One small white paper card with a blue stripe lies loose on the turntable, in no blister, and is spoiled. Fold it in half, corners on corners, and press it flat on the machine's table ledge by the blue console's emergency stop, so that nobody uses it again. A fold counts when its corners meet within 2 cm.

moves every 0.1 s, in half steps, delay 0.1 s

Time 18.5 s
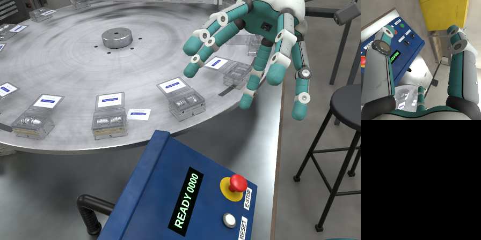C540 R513560342451559436413464533158t500410647i585472647m553573647r447573647l415472647e604446356

hold
Rt500508503i496502502m498497502r503497502l504502502
Rt500537510i482508507m488484507r512485507l518508507
Rt500569507i461516510m475466510r526467510l539517510
Rt500592490i450520508m467456508r534458508l550522508
Rt500580476i454518503m470459502r532460502l545520503
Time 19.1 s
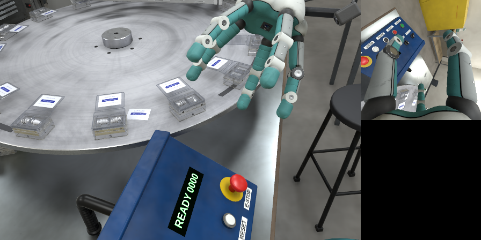C540 R513560342451559436413464533122t500442656i571478653m544560653r457561653l429479653e604446356

Rt500549478m481474499r520474499
Rt500520488r510487498
Rt500505496
Rt500506495
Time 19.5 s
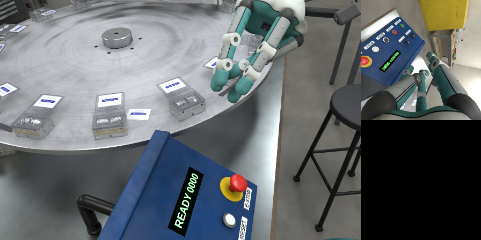C540 R513560342451559436413464533034t500520635i528496656m516522656r486524656l471498656e604446356

R498500504499504499500
R494504511496510496500
R491508520492516491500
R487512527490524487500
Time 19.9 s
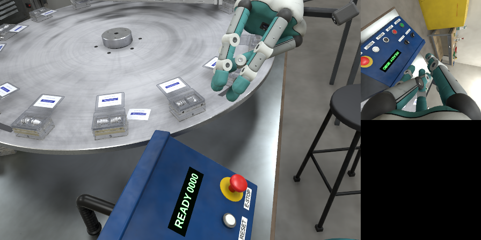C540 R513561343450559436413466536035t500526630i525496656m515521655r487522655l474498656e603446356

R482514531489528486500
R481514532488530484500
R481514532486530485500
R481514532486530485500
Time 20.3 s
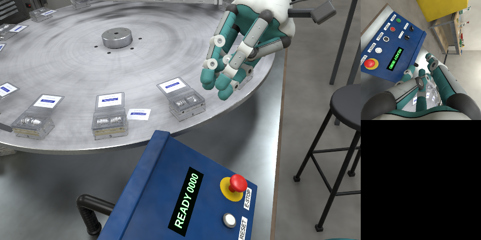C540 R509564350445559442419479555035t500526630i525496656m515521655r487522655l474498656e600447359

R482516531488530484500
R482516531488530484500
R481514532488530484500
R481514532488530484500
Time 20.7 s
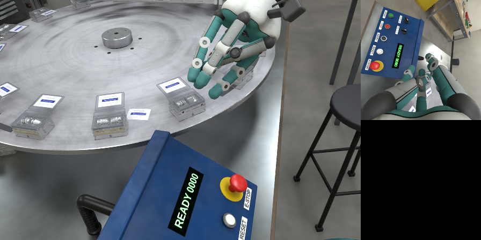C540 R504567357439561449432494573035t500526630i525496656m515521655r487522655l474498656e597449361

R481514532488530484500
R482514531488530484500
R482514531488530484500
R481512532488530484500
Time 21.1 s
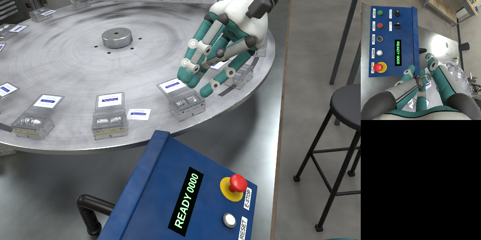C540 R500571364436564457450509586035t500526630i525496656m515521655r487522655l474498656e594450363

R481514532488530484500
R481514532486530485500
R482514531488530487500
R481514532489530486500
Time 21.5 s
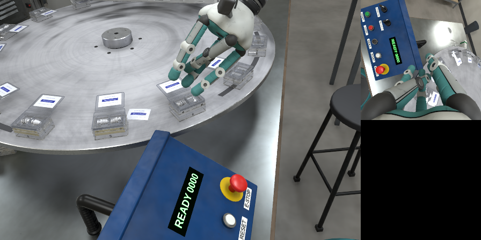C540 R495574371435567464473523593035t500526630i525496656m515521655r487522655l474498656e591452364

R482514531488530484500
R479512531488530484500
R481514532488530484500
R481514532488530484500
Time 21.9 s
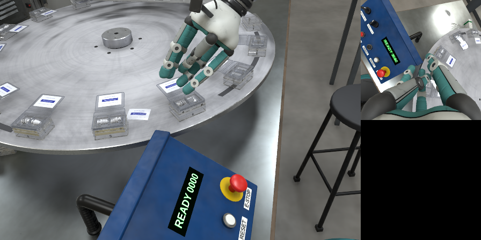C540 R491578379436572472497534594035t500526630i525496656m515521655r487522655l474498656e588454366

R481512532488530484500
R481512529488530484500
R481514529488530484500
R481514532488530484500
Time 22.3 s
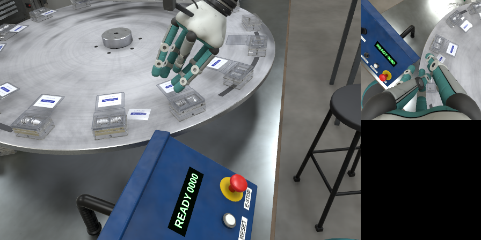C540 R486581386440577479523542588035t500526630i525496656m515521655r487522655l474498656e584457368

R481512532488530484500
R481512532488530484500
R481514532488530484500
R481514532488530487500
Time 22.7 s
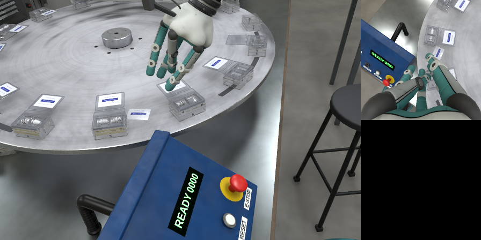C540 R481585393446582484546545576035t500526630i525496656m515521655r487522655l474498656e579461370

R482514531486530485500
R482512531488532484500
R479512531488530484500
R479512531488530484500
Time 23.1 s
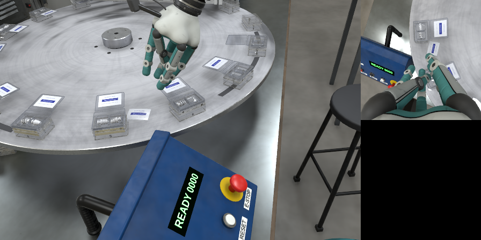C540 R477589400452587487567545558035t500526630i525496656m515521655r487522655l474498656e574466373

R481512532488530484500
R481512532488530484500
R479516536488528487500
R475520543490524490500
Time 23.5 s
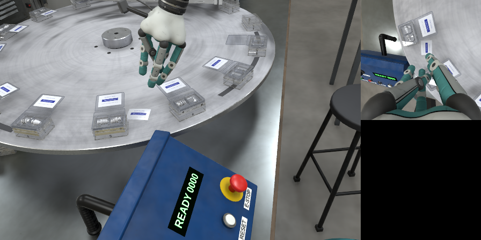C540 R472592407461591488583541538035t500526630i525496656m515521655r487522655l474498656e569473377

R473520545495514494500
R475518540
R485510528500502500500
R497502511
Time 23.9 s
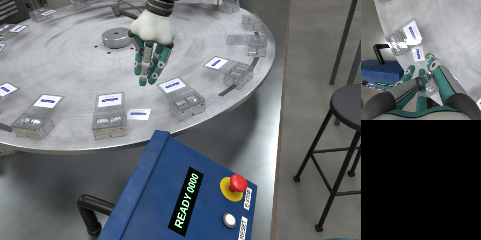C540 R466597417464593488589538526035t500526630i525496656m515521655r487522655l474498656e563483382

hold
hold
hold
hold
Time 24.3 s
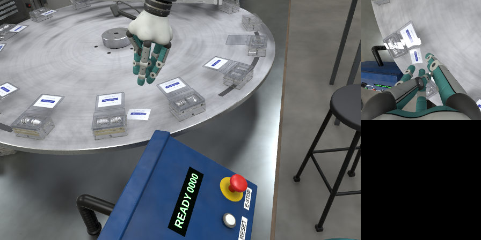C540 R465598419464593488589537525035t500526630i525496656m515521655r487522655l474498656e563485383

hold
R503496500
hold
R504496499
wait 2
R500504483498500504500
R497512465497500511500
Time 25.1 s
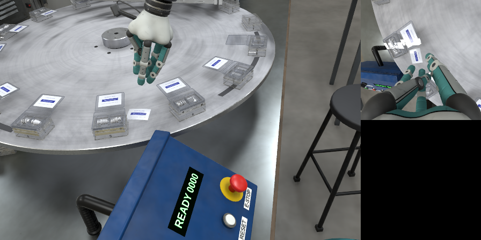C540 R466597418464593488589538525035t500526630i525496656m515521655r487522655l474498656e563485383

R494520447495500515500
R495526442494500517500
R497538456495500513500
R501546477498500507500
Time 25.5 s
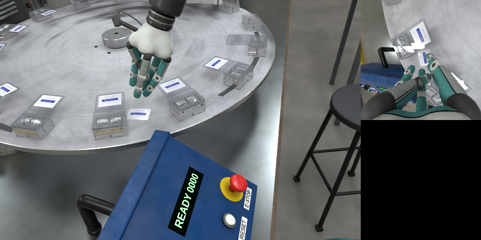C540 R464602408456588485585547524035t500526630i525496656m515521655r487522655l474499656e562483380

R502544490
R504536496
R504526499
R504520499
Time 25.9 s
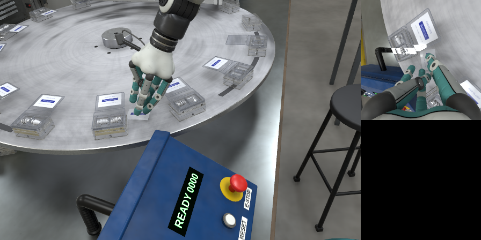C540 R463611406453587484584549524035t500526630i525496656m515521655r487522655l474499656e559488381

R501514499
R501512499
hold
hold
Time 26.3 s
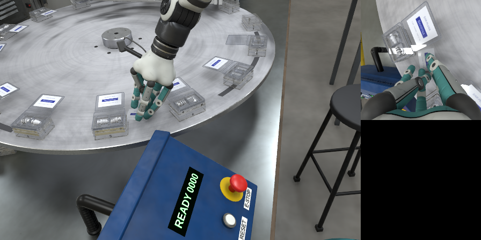C540 R463615405453587484584550524033t500526630i525496656m514519655r488521655l474499656e558490381

Rm500503501
hold
R500504500m500504501
R498504507503500489500r500503501
R495504518508498476500
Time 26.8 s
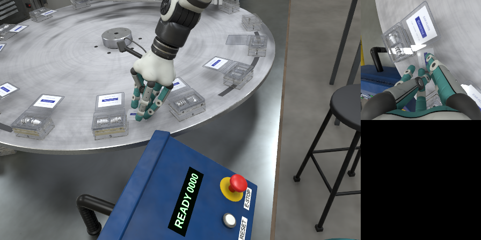C540 R463615406454587485584549524031t500526630i525496656m513518655r488519655l474499656e558491381

R492504527509498469500m502505501r500505501
R492504535511500468500m503505501r500506501
R489504544511502476500m504505501
R486504549506502489500m504505501r500506501
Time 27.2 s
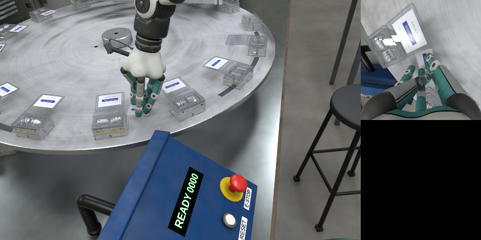C540 R461616412474596490592528527033t500526630i525496656m512520655r487521655l474499656e554498381

R486504552m505505501r500505501
R487504553r500505501
R489502555500500503500m505503502
R491502555498500507500r499505501
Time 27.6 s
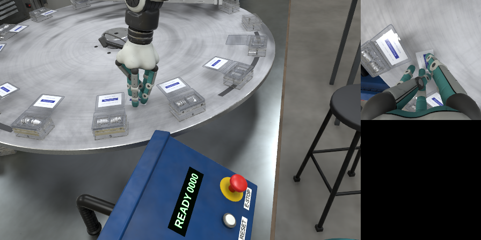C540 R458616423477597492593525527036t500526630i525496656m513522655r488522656l474499656e553508385

R503504555498502510500m504501501r499504500
R516504551498504510500m506504501r499502500
R530504549498506507500m506504501
R537502545500508506500m505504501r498505501
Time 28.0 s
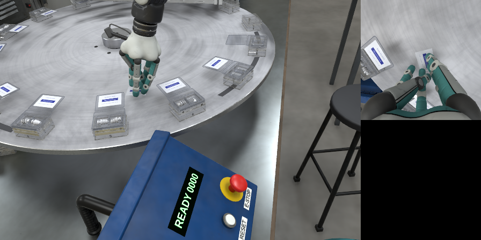C540 R458616434471595491592530525034t500526630i525496656m514520655r489522655l474499656e554513390

R540502542500510503500r498505501
R543504542500510503500m504505501
R543504542500510503500r498505501
R541502544500508500500
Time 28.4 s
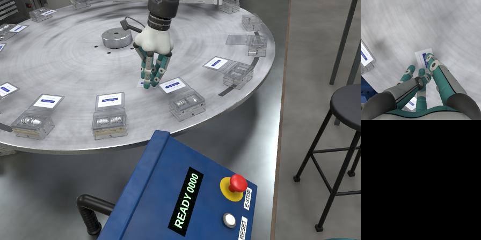C540 R466616444468594492593533518034t500526630i525496656m515519655r488521655l474499656e558509395

R540502542500508500500m502505501r498506501
R540504542499510501500
R539504538499508501500m501504501
R534504533501506501500m501504501r499505501
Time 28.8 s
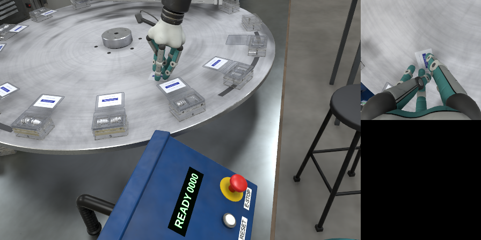C540 R473616453467594494593534512035t500526630i525496656m515520655r487522655l474499656e562507399

R524504519501504501500m501504501r500504501
R513500507500502500500
R506482500
R503460500m501504501r500505501
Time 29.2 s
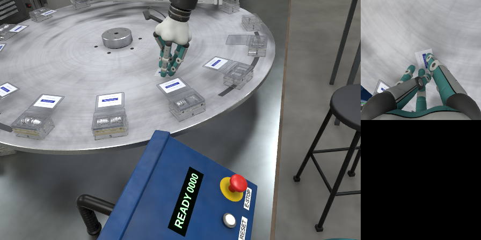C540 R477615456466594495593534510036t500526630i525496656m515522655r487523656l474499656e565506401

R503434500m499500500r501500500
R504420499m499498500r500497500
R503426497m499497499
R501444499r500497499
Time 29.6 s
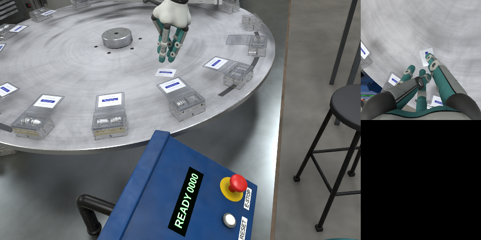C540 R477601456466594495593534510038t500526630i525496656m515523656r487525656l474499656e567498399

R501470499
hold
hold
hold
Rt500499501i501500500
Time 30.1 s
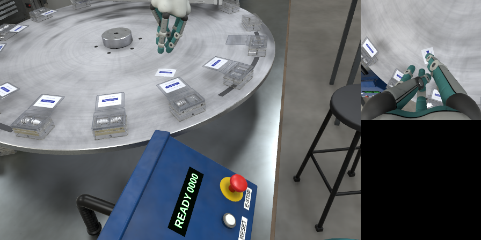C540 R477596456466594495593534510035t500526630i525496656m514521655r488522655l474499656e568494398

Rt500484512i508497501m506508502r494508502l493497501
Rt500454524i542484499m519525501r480525501l456482499
Rt500424525i570473487m531542496r469539497l431472487
Rt500403508i575471475m530540493r469538493l425470475
Ri552480476m523531490r475532489l450479476
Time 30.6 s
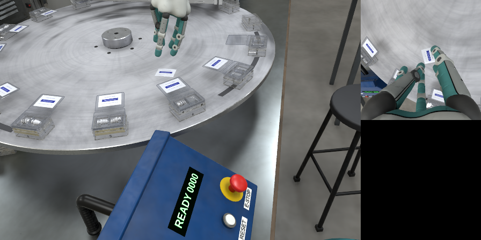C540 R477596456466594495593534510056t500490651i557484657m529540657r473541657l441485657e568494398

Rt500455491m513518492r485519492
Rt500478491i512496491
Ri504499496l496499496
Rt500500498i505498495m500500499r500500499l496499497
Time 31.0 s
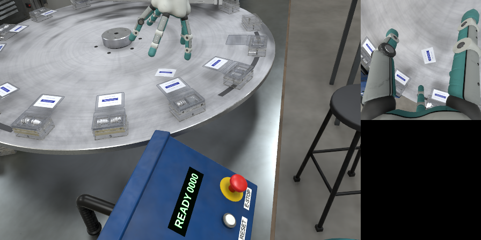C540 R477596456466594495593534510158t500415649i607465634m551571648r448571648l392465634e568494398

Rt500507500m491487504r508488504
Rm488483506r513483506
Rt500506501m488483505r513483505
Rt500507500i504499496m487482503r513483503
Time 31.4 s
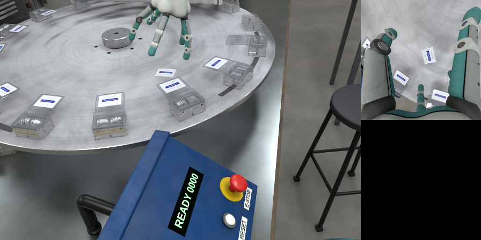C540 R477596456466594495593534510144t500417647i609464633m546563650r453564650l389464631e568494398

Rt500507500m487482501r513482501
Rt500506500m487482500r512482500
Rt500508500m488483499r512482499
Rt500510499m489485498r511484498
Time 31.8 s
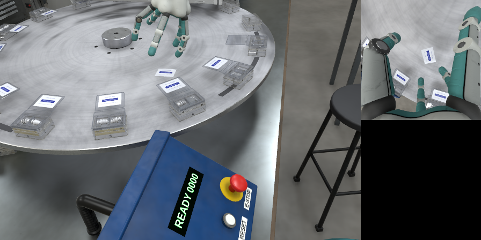C540 R477596456466594495593534510105t500425648i609464633m531543653r469543653l389464631e568494398

Rm490486498r510486498
Rm491487498r510487498
Rm491488497r509488497
Rm491488497r509488497
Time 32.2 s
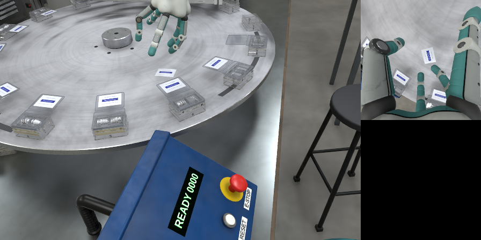C540 R477596456466594495593534510071t500435647i609464633m519526651r481526651l389464631e568494398

R501498499500502500500m492489496r508489496
R503500500500506494500
R504504502500512489500
R506510500499518484500
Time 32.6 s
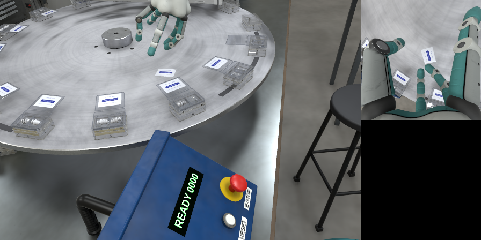C540 R477597457468595496594533508049t500435647i609464633m510513647r490513647l389464631e567495398

R504512502499522482500
R503514500499524479500
R504516499499526476500
R506516500499526476500
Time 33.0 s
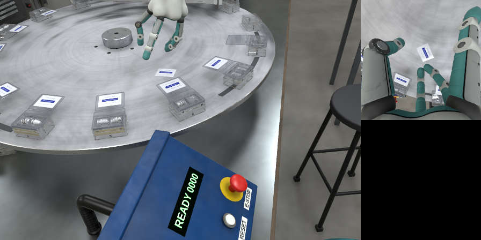C540 R478600457480598499598520492047t500435647i609464633m509512646r491512647l389464631e564501398

R506514503501526477500
R506514503500520483500
R506512500500512489500
R506506500500506494500
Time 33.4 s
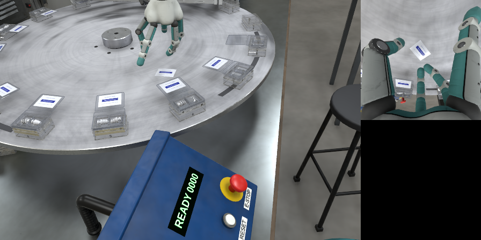C540 R479603458496600500597504474047t500435647i609464633m509512646r491512647l389464631e559513398

hold
R504498499
hold
hold
hold
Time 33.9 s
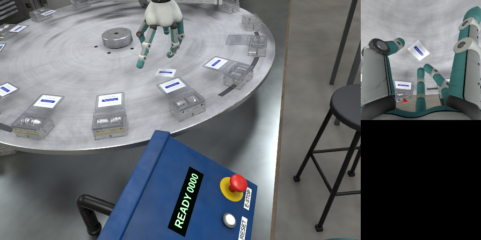C540 R479605458499600501596501472047t500435647i609464633m509512646r491512647l389464631e559517398

R510512496500496500500
R519528493500494500500
R521538494500492500500
R520540492500492500500
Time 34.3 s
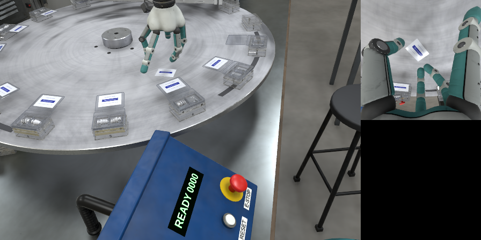C540 R481609457499600500597501475047t500435647i609464633m509512646r491512647l389464631e559515398

R514538495500494500500
R509532497
R504524499
R503518497
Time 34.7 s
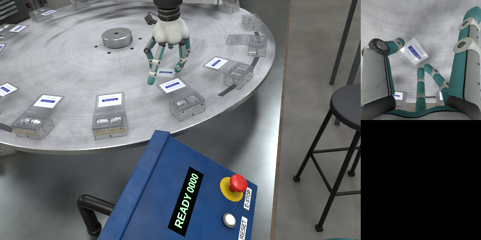C540 R483617457499600500598501478047t500435647i609464633m509512646r491512647l389464631e559517398

R503512497
R503510497
R503506500
Rm500500501r500500501
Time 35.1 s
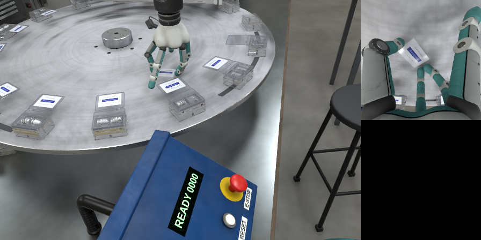C540 R484619456499600500598501478046t500435647i609464633m508511646r492511646l389464631e559519398

hold
Rm501500502r501501502
R503506497t500503500m500499500r501500500l498500498
Rt500506500r501499500
Rt500509500
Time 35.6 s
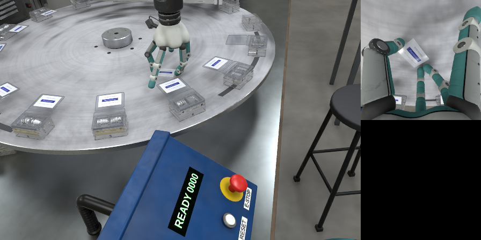C540 R484619457499600500598501478044t500436647i609464633m508511646r492510646l388464630e559519398

Rt500511500
Rt500512500m500500501
Rt500512500
Rt500511500
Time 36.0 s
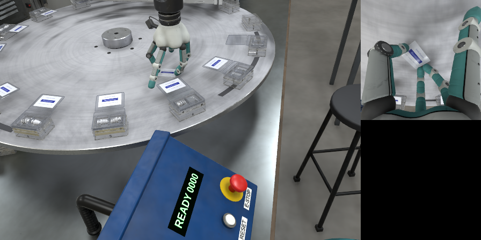C540 R484619457499600500598501478034t500449647i609464633m507510646r493509646l387464629e559519398

Rt500512500
Rt500513499
hold
Rt500514495i503499498m493488493r508489493l503500502
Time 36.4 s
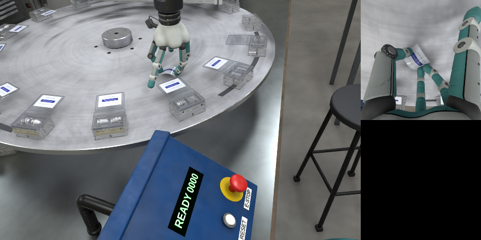C540 R483619457499600501598501478028t500460647i609464633m507511647r492510647l387464629e559519398

Rt500525488i500501500m486479484r515479484l505501504
Rt500533481i497501503m481473476r520473476l506502505
Rt500525486i494502505m482479480r518479480l506502505
R501496499t500514492i494502505r518486484l506502505
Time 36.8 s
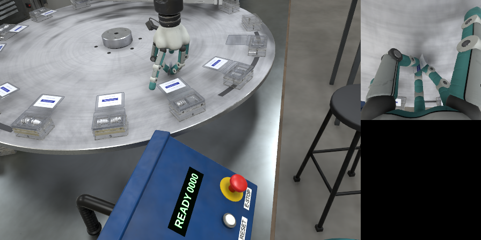C540 R483621457499600500598501478005t500481638i608465634m505496640r495495640l392465633e559519398

R501486499i494502505m482486484l506502505
R504480499i494502505r519486483l506502504
R504484499t500517490m479482485r521483485l506502504
Ri498501502m478482485r522482485l506502504
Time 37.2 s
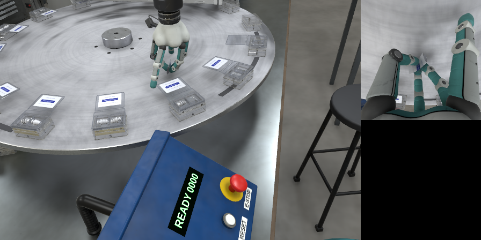C540 R483618457499600500598501478008t500480640i601467639m505494641r495494641l399467638e559518398

Rt500519488m477482483r523482483l507502504
Rt500522486m476482479r524482479l507502504
Rm475481477r524482477l507502504
Rt500523485r524482477l506502503
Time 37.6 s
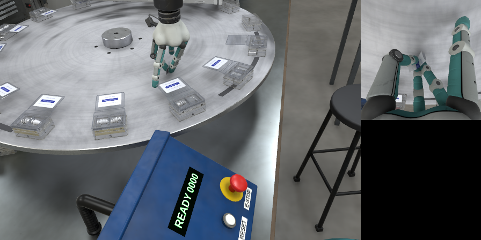C540 R484618457499600500598501478012t500478643i598468641m505492645r495492645l406469643e559517398

Rt500497503m487498494r512499495
Rt500496504m497512504r502512504
hold
Rm498512503r502511503
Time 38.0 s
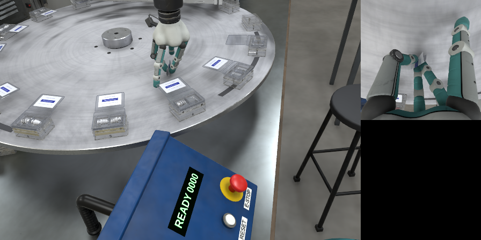C540 R484618456499600500598501478010t500475646i598468641m506497648r494497648l411471645e559517398

Rm501510503r499510503
Rm502509502r498509502
Rm503509502r497509502
Rm504508502r496508502
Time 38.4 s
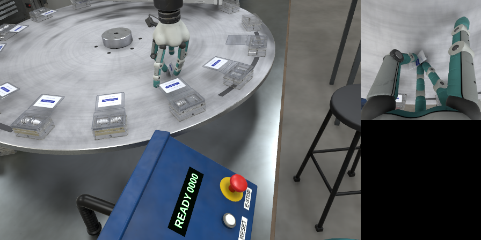C540 R484618457499600500598501478017t500474647i598468641m507509651r492509651l411471645e559517398

Rm505508501r495508501
Rm505507501r495507501
Rm505507501r495507501
Rm505507500r495507500
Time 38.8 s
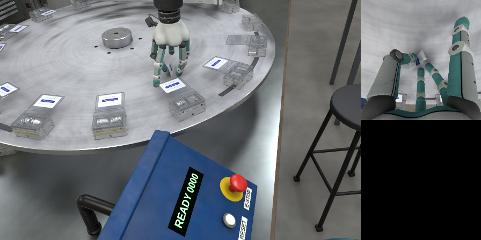C540 R483618457499600500598501478028t500474647i598468641m512516652r488516652l411471645e559517398

Rm505507500r495507500
R501498499i501499499m503504500r497504500
R497494500i501500500m499499501r501499501
R494490500m497496500r503496500
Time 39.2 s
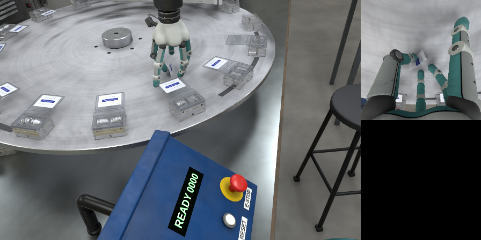C540 R483618457499600500598501478038t500474647i597468642m516522652r484522652l411471645e559518398

R493488501t500497500i507498495m497496498r503496498l490497495
R493490501t500494500i511496492m500500496r500500496l487496492
R496494501t500494500i512496491m502503496r498503496l487496492
Rt500497500i509497492m502503497r498503497l487496491
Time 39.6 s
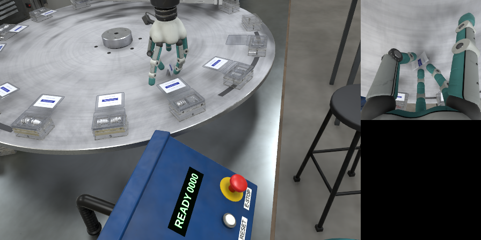C540 R481616457499600500598501478034t500470647i605466636m513518650r487518650l402468640e559520398

Rt500501500i504499496r499501498
Ri504499496m500500499l493498494
Rt500502500i503499497m497496499r503496499l494498495
Rt500505500m496494499r504495499l495498496
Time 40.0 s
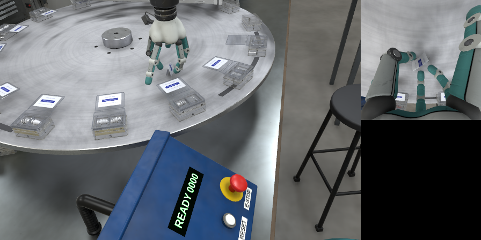C540 R481616457499600500598501478037t500469647i611464631m515520647r485520647l392465633e558521398

Rt500505500
R503498497t500505500m497495500r503496500
Rt500505500m497496500r503496500
Rt500505500m497496500
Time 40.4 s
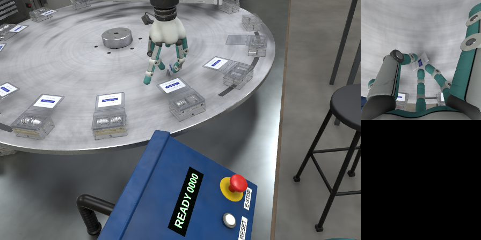C540 R481616457499600500598501478025t500475647i613464629m511514647r489515647l387463629e558521398

Rt500505500m497495500r503496500
Rt500505500m497495500r503496500
Rt500505500m497495500r503496500
Rt500505500m496495500r503495500
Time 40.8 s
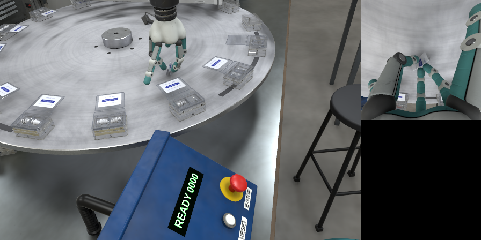C540 R481616457499600500598501478014t500481647i613464629m507509647r492511647l387463629e558521398

Rt500505500m495494502r503495500
Rt500505500m495495501r504495501
Rt500505500m494494499r506494501
Rt500506499m494494496r507493499
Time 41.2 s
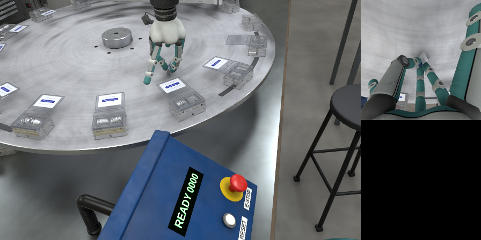C540 R481616457499600500598501478005t500486647i613464629m506506651r493507649l387463629e558521398

Rt500506500
Rt500506499m494495497r507494496
Rt500502499m496498499r505497498
Rt500516490i497501503m487485490r514485490l502501502
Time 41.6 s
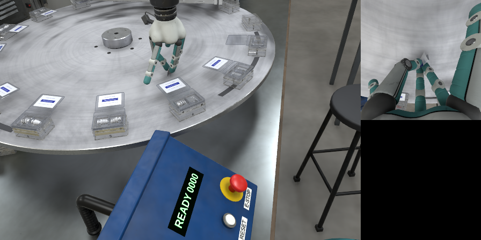C540 R481616457499600500598501478001t500490648i613464629m506505651r494505651l387463629e558521398

Rt500528478i495501504m479474479r521474479l505502504
Rt500535470i494502505m475469470r525468470l507502506
R503496500i494502505r525469471l506502505
R501484499i494502505l506502505
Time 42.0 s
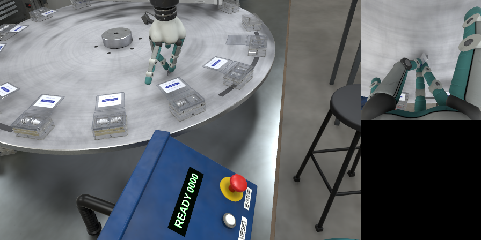C540 R481616457499600500598501478000t500490648i608465633m505503650r495503650l392465634e558521398

R501470499i494502505l506502505
R503456497i494502504l506502504
R504452499i494502504l506502504
R504454499i493502504
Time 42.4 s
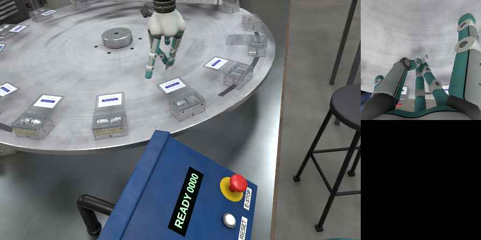C540 R481610457499600500598501478000t500489647i601467639m505503649r495502649l399467639e559517398

R504464499i493502504l506502503
R501480499i493502504l505502503
Ri493502504l505502503
Rl505502503
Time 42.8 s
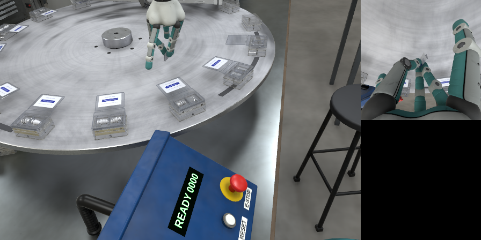C540 R481604457499600500598501478000t500489647i594470643m504503649r494501649l405469643e559512397

Rl504501502
hold
R504496499
R504496499l501500500
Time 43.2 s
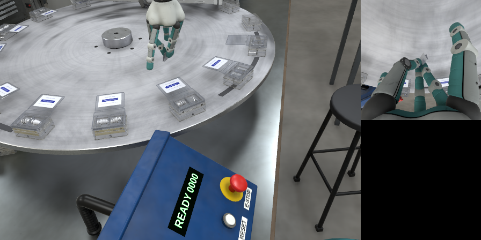C540 R481604457499600500598501478000t500489648i590471645m504503649r493501649l410471645e559513397

Rl501500500
R503498497
hold
hold
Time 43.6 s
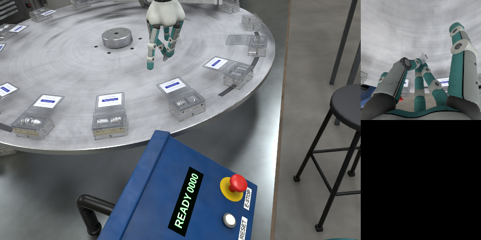C540 R481604457499600500598501478000t500489647i589471645m503503649r493501649l411471645e559512397

hold
hold
hold
hold
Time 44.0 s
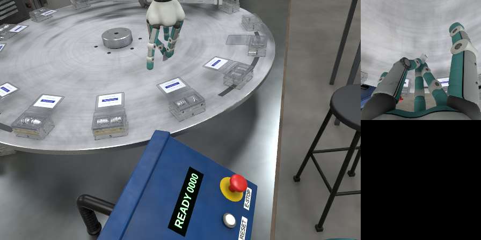C540 R481604457499600500598501478000t500489647i589471645m504502649r493501649l411471645e559512397

hold
hold
hold
hold
hold
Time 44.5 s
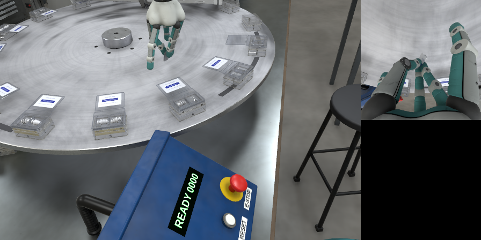C540 R481604457499600500598501478000t500489647i589471645m504502649r493501649l411471645e559512397

hold
hold
hold
hold
hold
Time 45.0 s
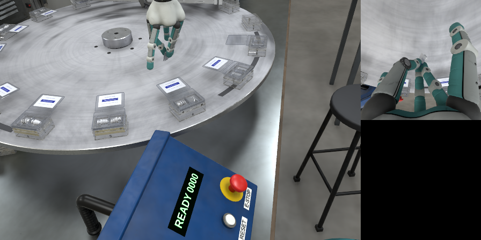C540 R481604457499600500598501478000t500489647i589471645m504502649r493501649l411471645e560512397

hold
R516488482498496504500
R529476464497490508500
R542466452497486511500
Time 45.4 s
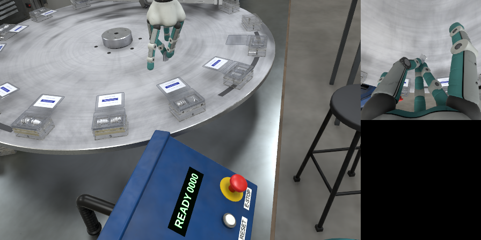C540 R482603456498600500598502479000t500489648i589471645m503502649r493501649l411471645e560508397

R548464443497484511500
R553464436497484514500
R561468425495480515500
R569474418494478517500
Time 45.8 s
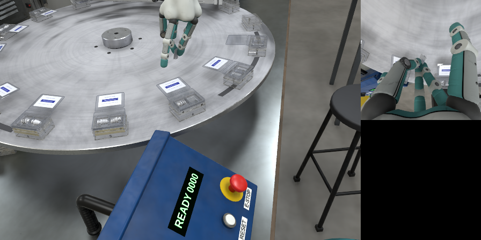C540 R491596444489599497599511491000t500488648i589471645m503502649r493500649l411471645e568484391

R570482414494478517500
R570490414494478517500
R569496413493478515500
R569500413494478514500
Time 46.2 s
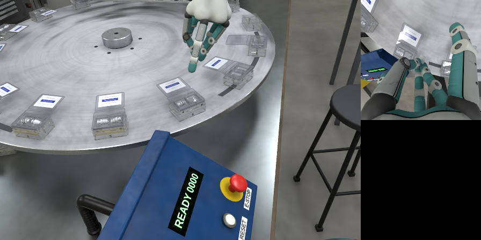C540 R505592425477597491597524506000t500488648i589471645m503502649r493500649l411471645e581466383

R570502414495476515500
R570502414494476517500
R569502416494478517500
R567506414494478517500
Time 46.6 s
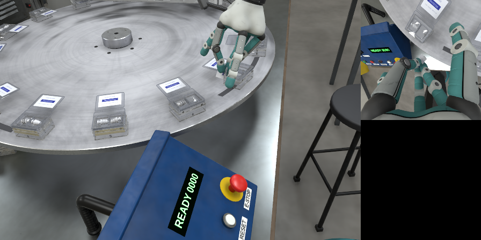C540 R519593406468593483591536521000t500488648i589471645m503502649r492500649l411471645e590456376

R567514414494476517500
R563530421494476517500
R556552431495476518500
R543576446495476518500
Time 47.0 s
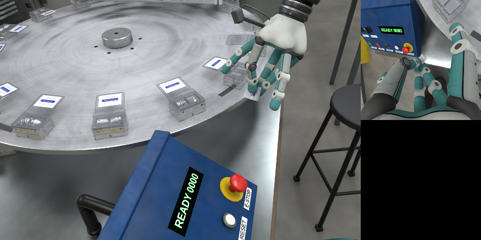C540 R533596388460587473581548534000t500488648i589471645m502503649r492500649l411471645e596452373

R528592465494476517500
R516602482494476517500
R506604495495478518500
R501604501497480517500
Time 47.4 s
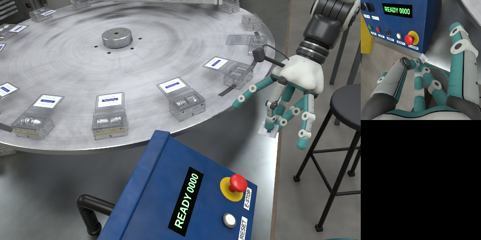C540 R540615379454581462567559545000t500488648i589471645m502503649r492499649l411471645e585465387

R497602506497484514500
R493594510498488510500
R488582517
R487568518
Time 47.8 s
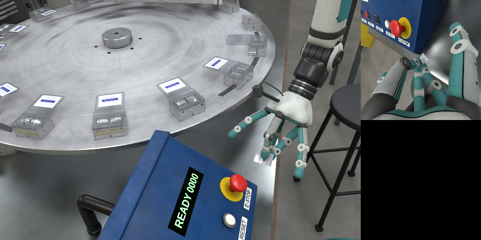C540 R539637380452574454554567551000t500488648i589471645m502503649r492499649l411471645e575489402

R488556517
R491544511
R496532507
R497522506
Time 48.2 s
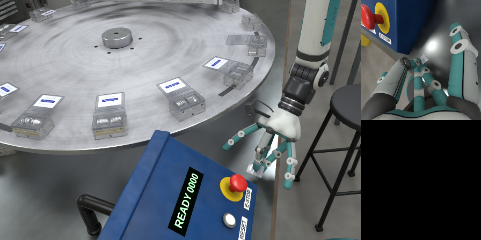C540 R536650384452574454554567551000t500488648i589471645m501502648r492499649l411471645e572502407

R498518504500500500500
R499514501
R501506499
hold
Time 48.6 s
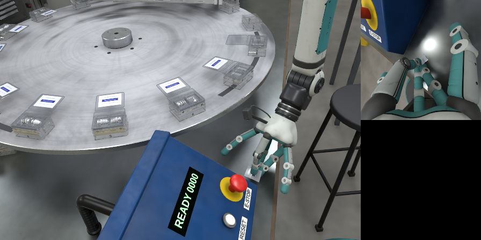C540 R535655385452574453554567551000t500488648i589471645m501502648r492499649l411471645e571507408

hold
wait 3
R500500500
hold
hold
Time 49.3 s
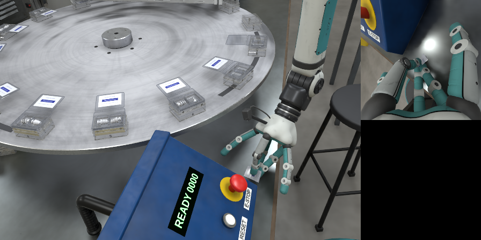C540 R535655385452574454554567551000t500488648i589471645m501502648r492499649l411471645e571507408

hold
R501496499t500533473i501500499m482474477r526476475l499500499
Rt500517486i510497494m492488489r513490488l490497495
Rt500494496i516495491m509511499r496512497l482494489
R500498497t500484499i518494489m515519498r490521498l478493485
R499498496t500482501i514496490m516521499r490524499l486496490
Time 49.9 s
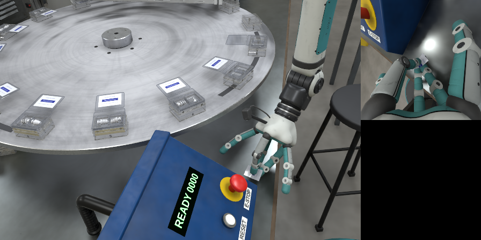C540 R535655385452574454554567551001t500488646i597468641m502503649r491500648l403468641e571507408

R497498494t500484502i509497492m512517498r492521499l492497493
R499496496t500495501m506508500r497510500l497499497
R500496497t500501500m504507501r499507501
R500494497t500502500i503499497r499505502l498499498
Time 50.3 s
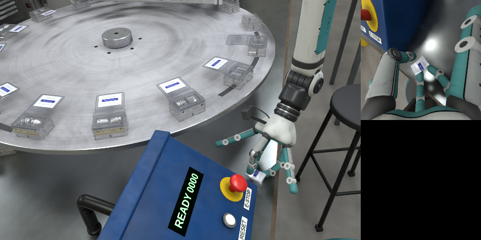C540 R534654384452574454554567551038t500470646i611464631m515520645r484520645l389464631e570506407

R501494499m502505502r499505502l497499497
R503496500m502504502
R504496502m501502501
R507496504
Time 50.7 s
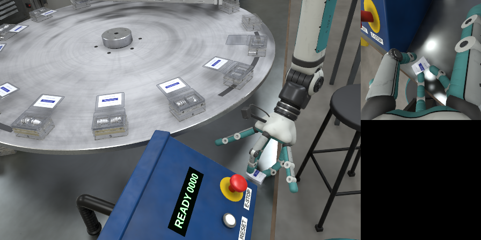C540 R534653384452574454554567551042t500472646i611464631m517524646r483524646l389464630e571505407

R508498506m500500501r500500501
R511498506m499498500r500498500
R510494505501500499500
R507484504507500493500r501498499
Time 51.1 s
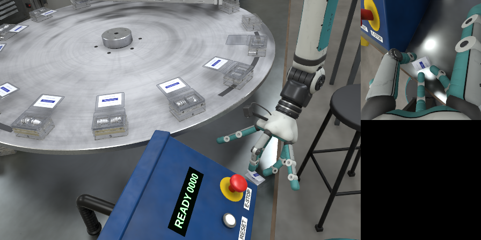C540 R536653386452574454554567551043t500472646i612464630m518525647r483525647l389464631e572505408

R504472502513500488500
R496468493515500486500
R490472487512500486500
R493484490507500490500
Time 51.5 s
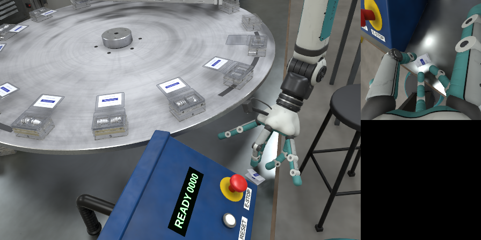C540 R537648386457581460558559556041t500472646i612464630m517523647r484523646l389464631e571497403

R497494497
hold
hold
R492504486503510497500
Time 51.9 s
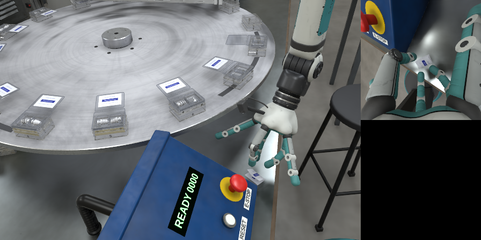C540 R535647385461584462561554558041t500472646i612464630m517523647r484523646l389464631e570493400

R485512476506518495500
R487520474506516495500
R489524483503512497500
R493522490501506499500
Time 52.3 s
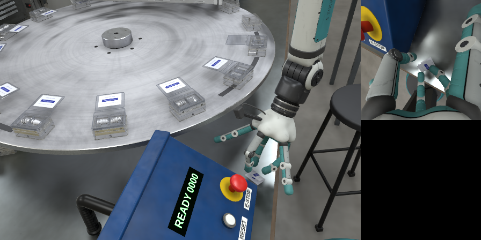C540 R533649382460586468568551553041t500472646i612464630m517523647r484523646l389464631e565494396

R499518496
R501514499
R501512499m499500500
R500510497
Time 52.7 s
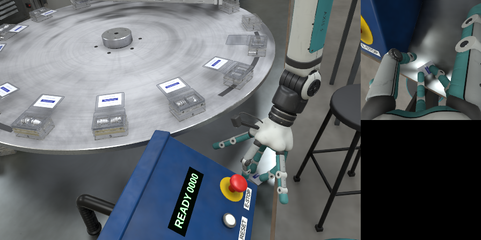C540 R532654381460587470570550552040t500472646i612464630m517522647r484523646l389464631e563498395

R500508497r500501501
R500508497m499503501
Rm499505501r500504502
Rm499506502
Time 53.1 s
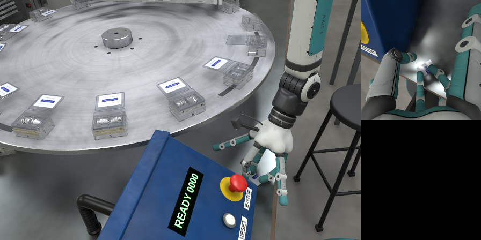C540 R532655381460587470570550552036t500472646i612464630m517518645r483519645l389464631e562499395

Rm499507502r500506503
Rm499508502r500507503
Rr501508503
R500502497t500498500m500511503r499511503
R499484499t500495500m502515503r497515503
R501464499t500491500m505519502r493519502
R516442493t500489500m509519500r490519500
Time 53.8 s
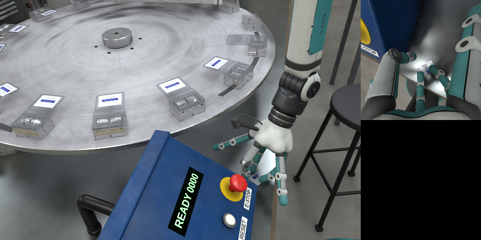C540 R532654380460587470570550552044t500470646i612464630m517525647r483525647l389464631e563498394

R533430491t500489500m510512499r490512499
R546428487t500491500m506502499r495502499
R554432485t500495500m503496499r498497499
R556434483r500495500
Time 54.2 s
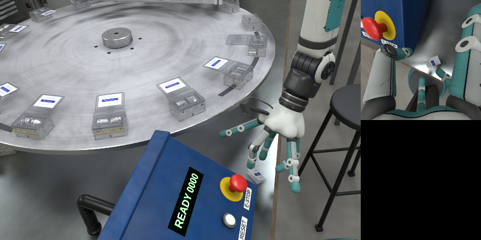C540 R537640379460587470570550552078t500457646i612464630m526541647r473541647l389464631e569484392

R553438483
R546448484
R536460488
R519478493
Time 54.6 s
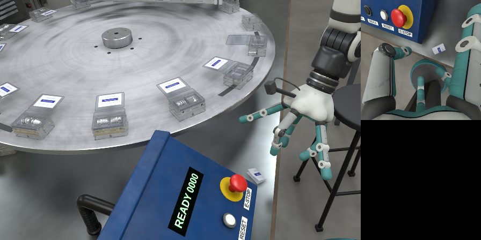C540 R549627376460587470570550552075t500455646i612464630m527537646r473537647l389464631e579471389

R506494497
hold
R500500500
hold
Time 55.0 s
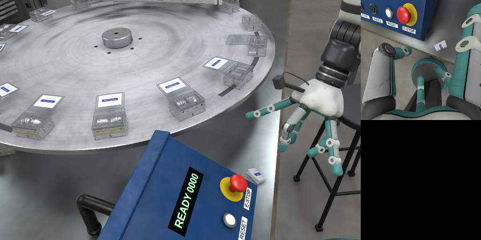C540 R551624375460587470570550552074t500455646i612464630m527537646r473536647l389464631e582469388

hold
hold
hold
hold
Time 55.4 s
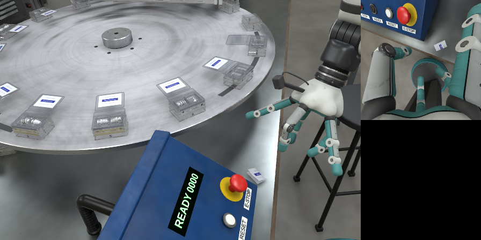C540 R551624375460587470570550552074t500455646i612464630m527537646r473536647l389464631e582469388

hold
hold
hold
hold
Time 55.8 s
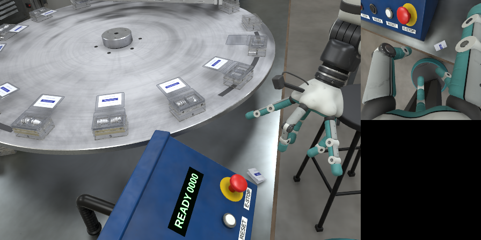C540 R551624375460587470570550552074t500455646i612464630m527537646r473536647l389464631e582469388

done
